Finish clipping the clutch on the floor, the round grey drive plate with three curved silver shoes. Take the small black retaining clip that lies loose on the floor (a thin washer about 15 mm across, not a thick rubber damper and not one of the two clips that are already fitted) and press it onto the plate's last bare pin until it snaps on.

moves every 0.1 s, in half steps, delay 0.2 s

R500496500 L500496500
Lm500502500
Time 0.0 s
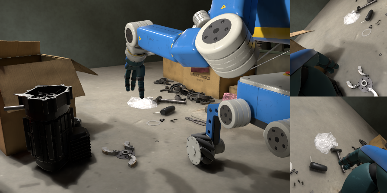C515 R549552586500600500465500594096t515488623i521606624m504606625e639480563 L491559480500600500535500406096t515512623i521394624m504394625e540514386

Li498500500m500519499
R502498500 Li496500500m500544485
Li495500500m501554462
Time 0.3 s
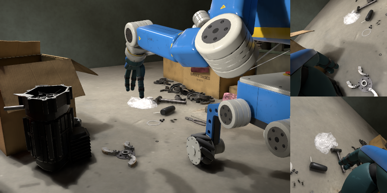C515 R549552587500600500465500594096t515488623i521606624m504606625e639480563 L490559480500600500535500406096t515512623i521394624m504396625e540514386

Lm502540457
Li498500500m502517470
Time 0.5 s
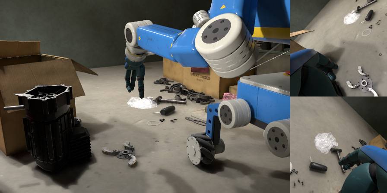C515 R549552587500600500465500594096t515488623i521606624m504606625e639480563 L490559480500600500535500406085t515512623i518395624m504429617e539514386

hold
Lm500501494
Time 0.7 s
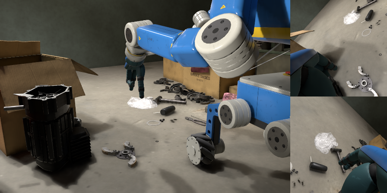C515 R549552587500600500465500594096t515488623i521606624m504606625e639480563 L490559480500600500535500406072t515512623i516396624m505455585e539514386

L502498500t500499500i500501500m500500495
L507508514500494500500t500488501i500511501
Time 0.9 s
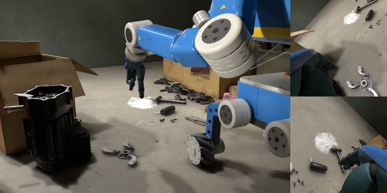C515 R549552587500600500465500594096t515488623i521606624m504606625e639480563 L490559480500600500535500406072t515512623i516395624m506456579e539514386

L512524537500486500500t500487501i500513501
L517542563500476502500t500487499i499515495
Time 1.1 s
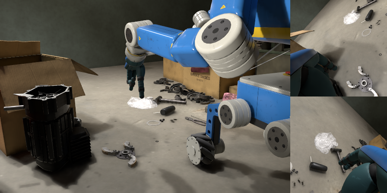C515 R549552587500600500465500594096t515488623i521606624m504606625e639480563 L491559480500600500535500406069t515511623i516396624m506456575e540514386

L522556577502470502500t500489493i500514487
L525562585502468502500t500487485i500513484
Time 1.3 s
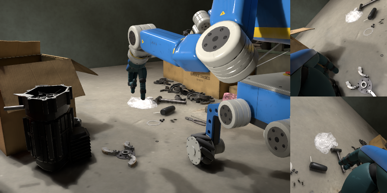C515 R550552587500600500465500594096t515488623i521606624m504606625e639480563 L492562484500600500541500409054t515501624i516407625m506456574e541517389

L525564585500468502500t500489484i501510488
L525566583500468502500t501489489i501509495e543552590
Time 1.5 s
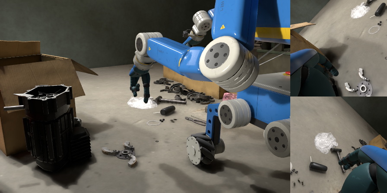C515 R549552587500600500465500594096t515488623i521606624m504606625e639480563 L494569493500600501551500414040t515493620i515418616m506456574e544525397

L524570579500468502500t501489495i501509499e518536575
L522574577502468502500i501505500e496524564
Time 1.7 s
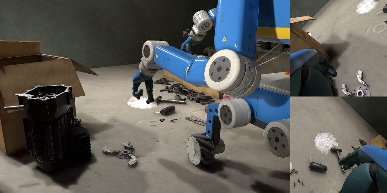C515 R549552587500600500465500594096t515488623i521606624m504606625e639480563 L496576501500600500560500420029t516485609i516425608m506456574e549532407

L520576575502468502500t500498500i500504500e483520563
L520578571502466502500e480516567
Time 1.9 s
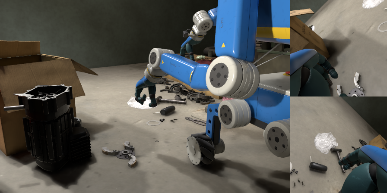C515 R550552587500600500465500594096t515488623i521606624m504606625e639480563 L499583509499600500569501428020t516478607i517430608m506456574e552536415

L520578569500466502500t500501500i500501500e476514571
L520582565500468502500t501497500e472512578
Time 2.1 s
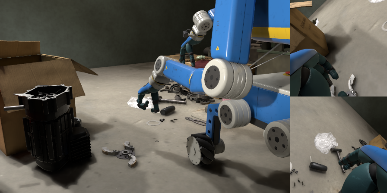C515 R549552587500600500465500594096t515488623i521606624m504606625e639480563 L501592517499600501577501436017t516477607i517432608m506456574e550538421

L517584561502468502500t501496499i501505498m500500499e470508582
L517590557502466502500t500497500i500500499m499500500e469502590
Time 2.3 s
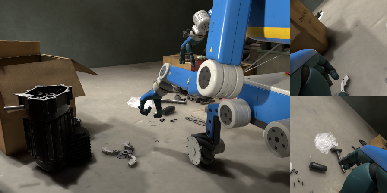C515 R549552587500600500465500594096t515488623i521606624m504606625e639480563 L503600524498600500584502445018t516477607i517432608m506456574e548540429

L517592555502466500500t500495498i501505498m500500499e470496602
L512582543502470500500t500499500i500498501m500500501e477492597
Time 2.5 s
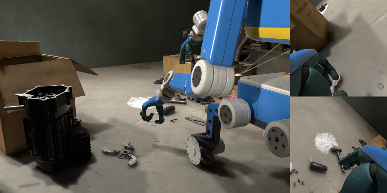C515 R549552587500600500465500594096t515488623i521606624m504606625e639480563 L505610530498600501589502455014t517474606i518435607m506456574e545540437

L508566534502476500500t500501500e487490585
L505542518500484502500t500502501i499497501e493492558
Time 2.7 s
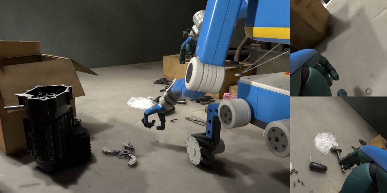C515 R550552587500600500465500594096t515488623i521606624m504606625e639480563 L506619536497600501594503466011t517472606i518436606m506456574e542540447

L502516508
hold
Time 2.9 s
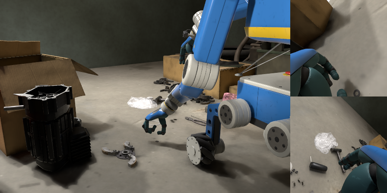C515 R549552587500600500465500594096t515488623i521606624m504606625e639480563 L507626539497600501596503473013t517473606i518433608m506456574e540539456

L500496500
hold
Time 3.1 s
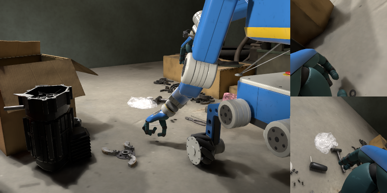C515 R549552587500600500465500594096t515488623i521606624m504606625e639480563 L507627539496600500597504475014t517473606i517433608m506456575e540539459

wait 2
L500496498
L500494498
hold
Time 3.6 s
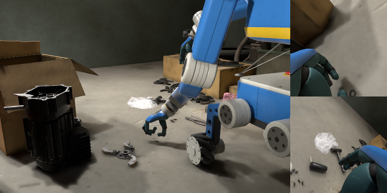C515 R549552587500600500465500594096t515488623i521606624m504606625e639480563 L507627539497600500597503475014t517473606i517433608m506456575e540539459

hold
L502498502
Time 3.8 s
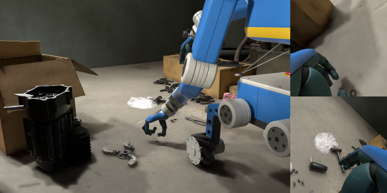C515 R549552587500600500465500594096t515488623i521606624m504606625e639480563 L507627539497600500597503475014t517473606i517433608m506456575e540539459

L508512504
L514526505
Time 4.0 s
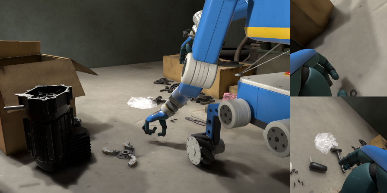C515 R550552587500600500465500594096t515488623i521606624m504606625e639480563 L507627539497600500597503475014t517473606i517433608m506456575e540539459

L512532503502500498500
L508526502
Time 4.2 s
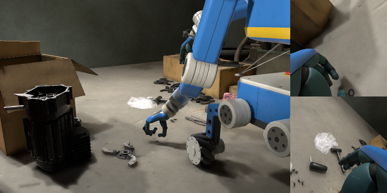C515 R550552587500600500465500594096t515488623i521606624m504606625e639480563 L508629540497600500597503475014t517473606i517433608m506456575e540539460

L502518500500500500500
L502512498
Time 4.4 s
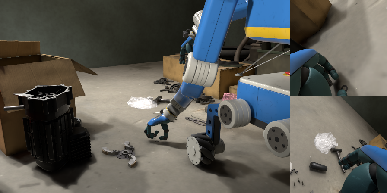C515 R550552587500600500465500594096t515488623i521606624m504606625e639480563 L509632540497600501597503475014t517473606i517433608m506456575e541538463

L502506498
hold
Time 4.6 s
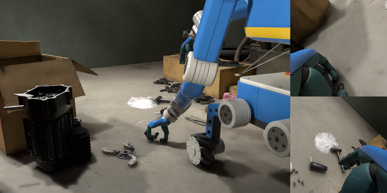C515 R549552587500600500465500594096t515488623i521606624m504606625e639480563 L509634540497600501597503475014t517473606i517433608m506456575e542538464

hold
Lt501496500i501505500
hold
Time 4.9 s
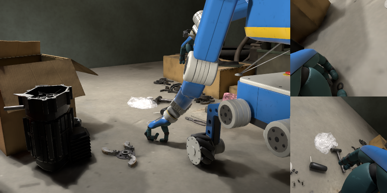C515 R550552587500600500465500594096t515488623i521606624m504606625e639480563 L509634540497600501597503475014t517473606i517432607m506456575e542538465

hold
Li500505501
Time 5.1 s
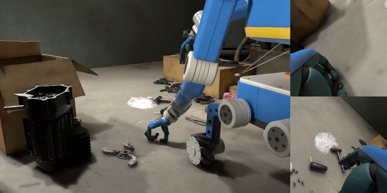C515 R550552587500600500465500594096t515488623i521606624m504606625e639480563 L509634540497600501597503475011t517472606i518435607m506456575e542538465

Lt500498501
Lt500498501i500505501
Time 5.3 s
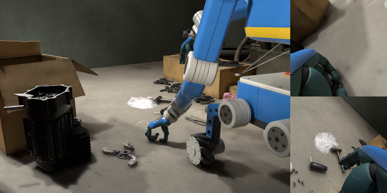C515 R550552587500600500465500594096t515488623i521606624m504606625e639480563 L509634540497600501597503475009t517470606i518437607m506456575e542538465

Lt500497500i500505500
Lt500496500i500505500
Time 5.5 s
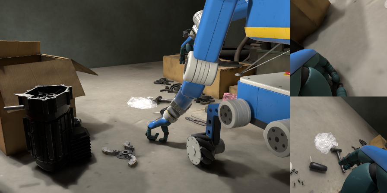C515 R550552587500600500465500594096t515488623i521606624m504606625e639480563 L509634540497600501597503475006t517469606i518439608m506456575e542538465

Li500505500
Lt501500500i500501500
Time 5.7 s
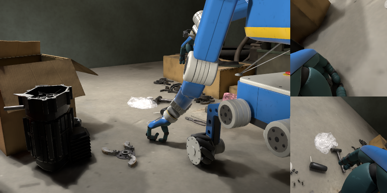C515 R550552587500600500465500594096t515488623i521606624m504606625e639480563 L509634540497600501597503475003t517467606i518442608m506457575e542538465

Lt501498498i501503498m500500497
L502502498
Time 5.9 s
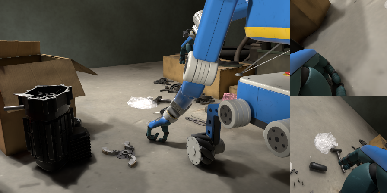C515 R550552587500600500465500594096t515488623i521606624m504606625e639480563 L509634540497600501597503475002t517467607i518443608m506457575e542538465

Lt500497498i500504498m500500497
Lt500497499m500500497
Lm500500497
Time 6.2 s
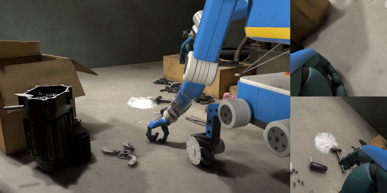C515 R550552587500600500465500594096t515488623i521606624m504606625e639480563 L509634540497600501597503475002t518467606i519442608m506456572e542538465

hold
Lm500500497
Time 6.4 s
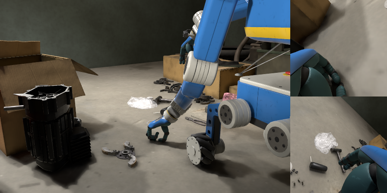C515 R550552587500600500465500594096t515488623i521606624m504606625e639480563 L509634540497600501597503475002t518467606i518442608m506456570e542538465

hold
L500494500m500500497
L500486498
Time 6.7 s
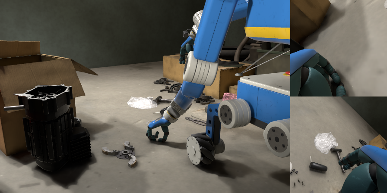C515 R550552587500600500465500594096t515488623i521606624m504606625e639480563 L509634540497600501597503475002t518467606i518442608m506456568e542538465

L498470494500496498500
L491454484502488494500t500498499i501504499m500499499
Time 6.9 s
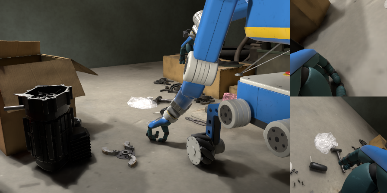C515 R550552587500600500465500594096t515488623i521606624m504606625e639480563 L509634540497600501597503475002t518467606i518442608m506456566e542538465

L478446469501480490500t500499499i501503499m500499501e479504449
L463448444501474486500m500500502e473502437
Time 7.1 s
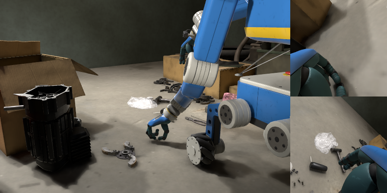C515 R549552587500600500465500594096t515488623i521606624m504606625e639480563 L509631539498600501597502477002t518467607i518442608m506456565e542539463

L452458427499470482500
L447470415499468482500
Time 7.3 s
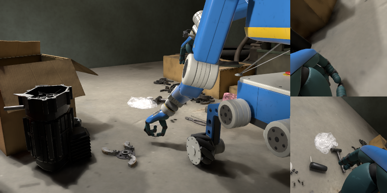C515 R549552587500600500465500594096t515488623i521606624m504606625e639480563 L507625536502600502599498484003t518467607i519442608m506456566e540539458

L443480413501468482500m500500501
L443490411501468482500
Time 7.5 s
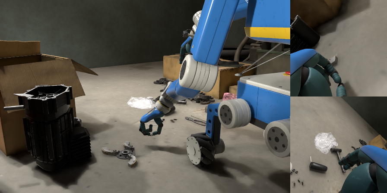C515 R550552587500600500465500594096t515488623i521606624m504606625e639480563 L502622528509600502600491495002t518467607i519442608m506456567e538539450

L443498413501468482500
L443506411499468484500
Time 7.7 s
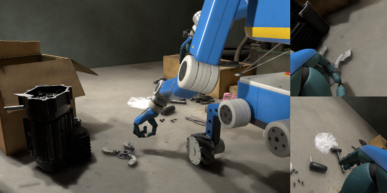C515 R550552587500600500465500594096t515488623i521606624m504606625e639480563 L496620519515599504599485506002t518467607i519442608m506456567e536539444

L447510417499470484500
L454514428499472486500e481490477
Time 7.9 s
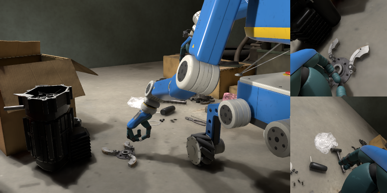C515 R549552587500600500465500594096t515488623i521606624m504606625e639480563 L491620510520598506596479517002t518467607i519442608m506456568e535538439

L469516450501480490500
L485512477
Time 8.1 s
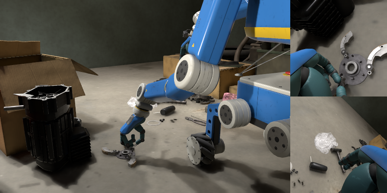C515 R549552587500600500465500594096t515488623i521606624m504606625e639480563 L486622501525596508592473527002t518467607i519442608m506456568e534537436

L496508494
hold
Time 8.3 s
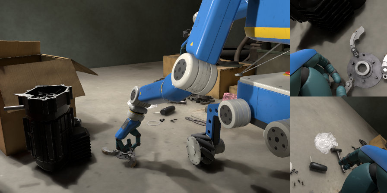C515 R549552587500600500465500594096t515488623i521606624m504606625e639480563 L483624497528595511590470533002t518467607i519442608m506456568e532537434

hold
hold
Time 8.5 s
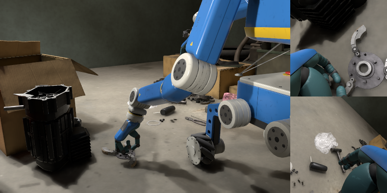C515 R549552587500600500465500594096t515488623i521606624m504606625e639480563 L483625497528595511590470533002t518467607i519442608m506456568e532536434

hold
L500498500
L498504504
L495514512
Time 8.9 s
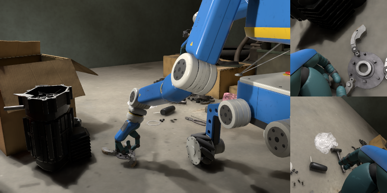C515 R549552587500600500465500594096t515488623i521606624m504606625e639480563 L483625497528596511590470533002t518467607i519442608m506456568e532537434

L495518514
L498514508498500500500
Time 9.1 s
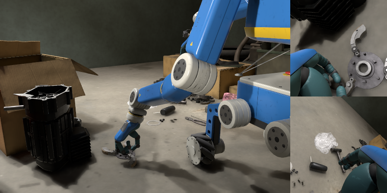C515 R549552587500600500465500594096t515488623i521606624m504606625e639480563 L483625497528596511590470533002t518467607i519442608m506456568e532537435

L500506502
L502500500
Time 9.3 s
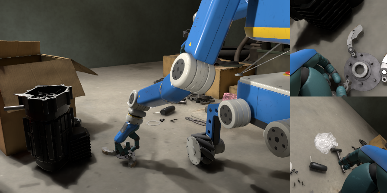C515 R549552587500600500465500594096t515488623i521606624m504606625e639480563 L482628499528595511590470533002t518467607i519442608m506456568e531537437

L502498500
L504498502
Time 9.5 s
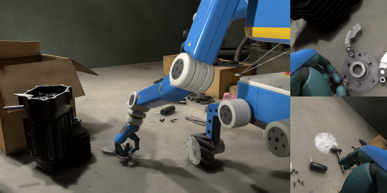C515 R549552587500600500465500594096t515488623i521606624m504606625e639480563 L482629499528596510590470533002t518467607i519442608m506456568e531537439

hold
hold
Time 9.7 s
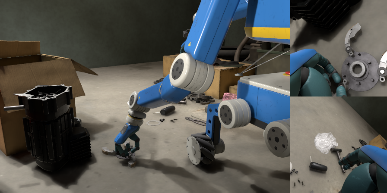C515 R549552587500600500465500594096t515488623i521606624m504606625e639480563 L482629499528596510590471533002t518467607i519442608m506456568e531537439

L502498500
hold
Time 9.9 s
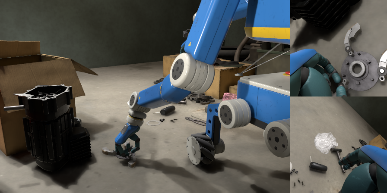C515 R549552587500600500465500594096t515488623i521606624m504606625e639480563 L482629499528596510590471533002t518467607i519442608m506456568e531537439

hold
hold
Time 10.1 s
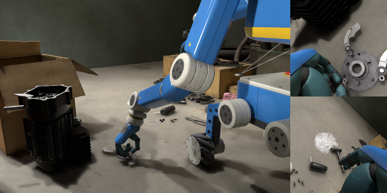C515 R549552587500600500465500594096t515488623i521606624m504606625e639480563 L483629499528596510590471533002t518467607i519442608m506456568e531537439

L502498500497500510500
L502500500493500520500
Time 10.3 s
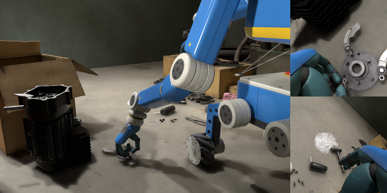C515 R549552587500600500465500594096t515488623i521606624m504606625e639480563 L483629499528596510590471533002t518467607i519442608m506456568e531537439

L504500500491500527500
L504500500492500529500t500499500i500502500
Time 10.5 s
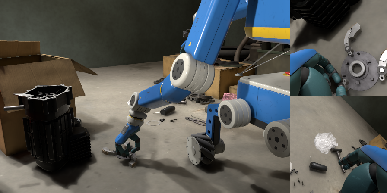C515 R549552587500600500465500594096t515488623i521606624m504606625e639480563 L483629499526596509590473533002t518466606i519443608m506456568e532537439

L506500500489500527500t500499500
L506502500489500525500t500498500i500502499
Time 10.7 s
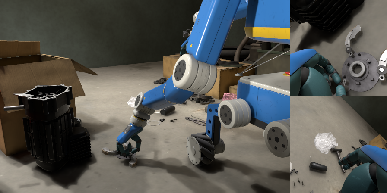C515 R549552587500600500465500594096t515488623i521606624m504606625e639480563 L483629499517598506592482534000t518466605i519444607m506456568e534538440

L506508498493500516500i500503499m500500499
L506514496t500498500i500504498
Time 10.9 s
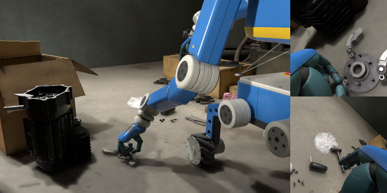C515 R550552587500600500465500594096t515488623i521606624m504606625e639480563 L482629499507600503594492534000t518465605i519444608m506456568e535538440

L508520494m500500498
L508524492
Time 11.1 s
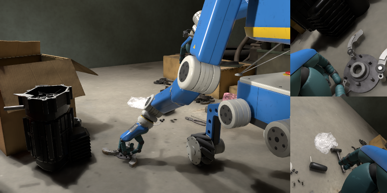C515 R550552587500600500465500594096t515488623i521606624m504606625e639480563 L483629499500600500594500535000t517464605i519444608m506456568e537539442

L510528491m500500498
L509532489
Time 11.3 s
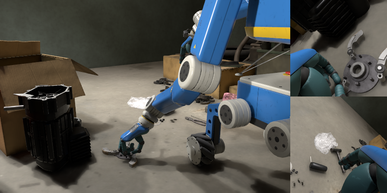C515 R550552587500600500465500594096t515488623i521606624m504606625e639480563 L483630499499600500594501534000t517464604i519444607m506456567e537539442

hold
hold
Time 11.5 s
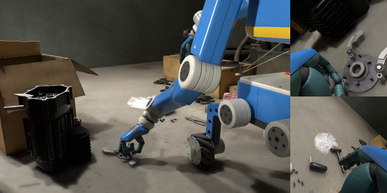C515 R550552587500600500465500594096t515488623i521606624m504606625e639480563 L483630499499600500594501534000t517464603i519443607m506456565e537539443

L508522492i501504500
L506514492t500500501i500502500
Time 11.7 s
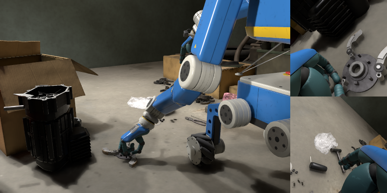C515 R550552587500600500465500594096t515488623i521606624m504606625e639480563 L483630499499600501594501534000t517464603i519443606m506456565e537539443

L504508494t500501500i500499500
L502506494t499504500i499497500
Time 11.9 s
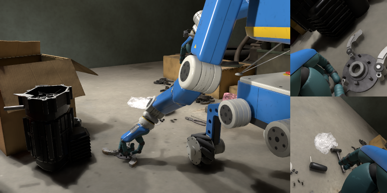C515 R550552587500600500465500594096t515488623i521606624m504606625e639480563 L483630499499600500594501534000t517464603i519442606m506456565e537539443

L502504496t499506500i499495500
Lt499512503i498487501m500501504
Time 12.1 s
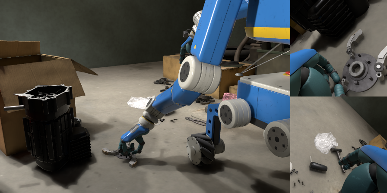C515 R550552587500600500465500594096t515488623i521606624m504606625e639480563 L483630499500600500594500534000t517464602i519442606m506456565e537539442

Lt500515506i499489501m500500506
Lt500513505i499494501m500500506
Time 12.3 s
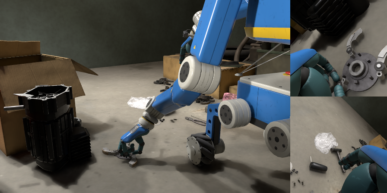C515 R549552587500600500465500594096t515488623i521606624m504606625e639480563 L483631499500600500594500535005t517467601i518438606m506456565e537539442

Lt501503502m500500505
L498490500m500500504
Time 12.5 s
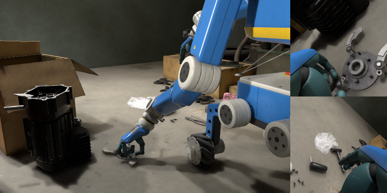C515 R549552587500600500465500594096t515488623i521606624m504606625e639480563 L483631499500600500594500535019t516477606i517430607m506457569e537539442

L498482500t500497499
L498464498
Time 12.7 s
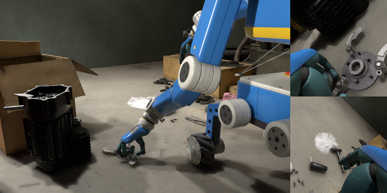C515 R549552587500600500465500594096t515488623i521606624m504606625e639480563 L483631499500600500594500535021t517479607i517430607m506457572e537539443

L502442498t500499500
L510420491e501496450
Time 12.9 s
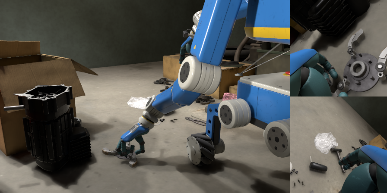C515 R549552587500600500465500594096t515488623i521606624m504606625e639480563 L483629499500600500594500535019t517478606i517430607m506457574e537539442

L523404483e507494438
L533412476e515494439
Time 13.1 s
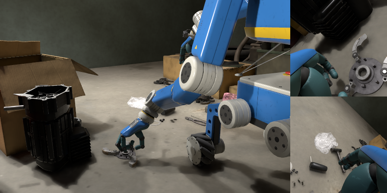C515 R549552587500600500465500594096t515488623i521606624m504606625e639480563 L483623499500600500594500535019t517477606i517430607m506456574e537539439

L539432474e521494451
L531460478500500500500e516496465
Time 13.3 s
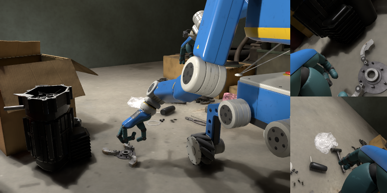C515 R549552587500600500465500594096t515488623i521606624m504606625e639480563 L486613497500600500594500535019t517477607i517430607m506456574e538538432

L517480489
hold
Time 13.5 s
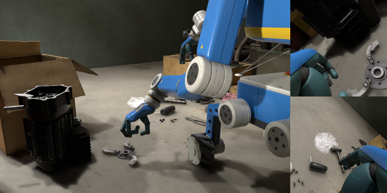C515 R550552587500600500465500594096t515488623i521606624m504606625e639480563 L490607494500600500594500534019t517477607i517430607m506456574e540538427

hold
hold
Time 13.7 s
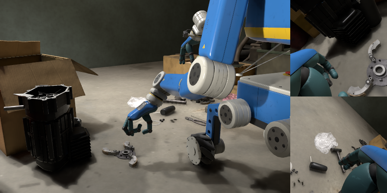C515 R550552587500600500465500594096t515488623i521606624m504606625e639480563 L491606493500600500594500534019t517477607i517430607m506456574e541537424

hold
hold
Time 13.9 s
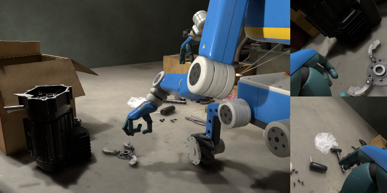C515 R549552587500600500465500594096t515488623i521606624m504606625e639480563 L491606493500600500594500534019t517477607i517430607m506456574e541537424

hold
hold
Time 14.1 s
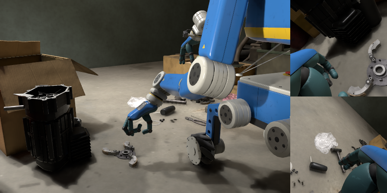C515 R549552587500600500465500594096t515488623i521606624m504606625e639480563 L491606493500600500594500534019t517477607i517430607m506456574e541537425

hold
hold
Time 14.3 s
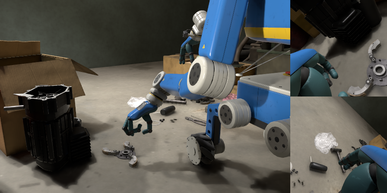C515 R549552587500600500465500594096t515488623i521606624m504606625e639480563 L491606493500600500594500535019t517477607i517430607m506456574e541537425

hold
hold
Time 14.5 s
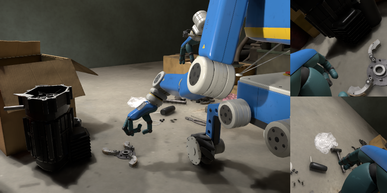C515 R549552587500600500465500594096t515488623i521606624m504606625e639480563 L491606493500600500594500535019t517477607i517430607m506456574e541537425

done
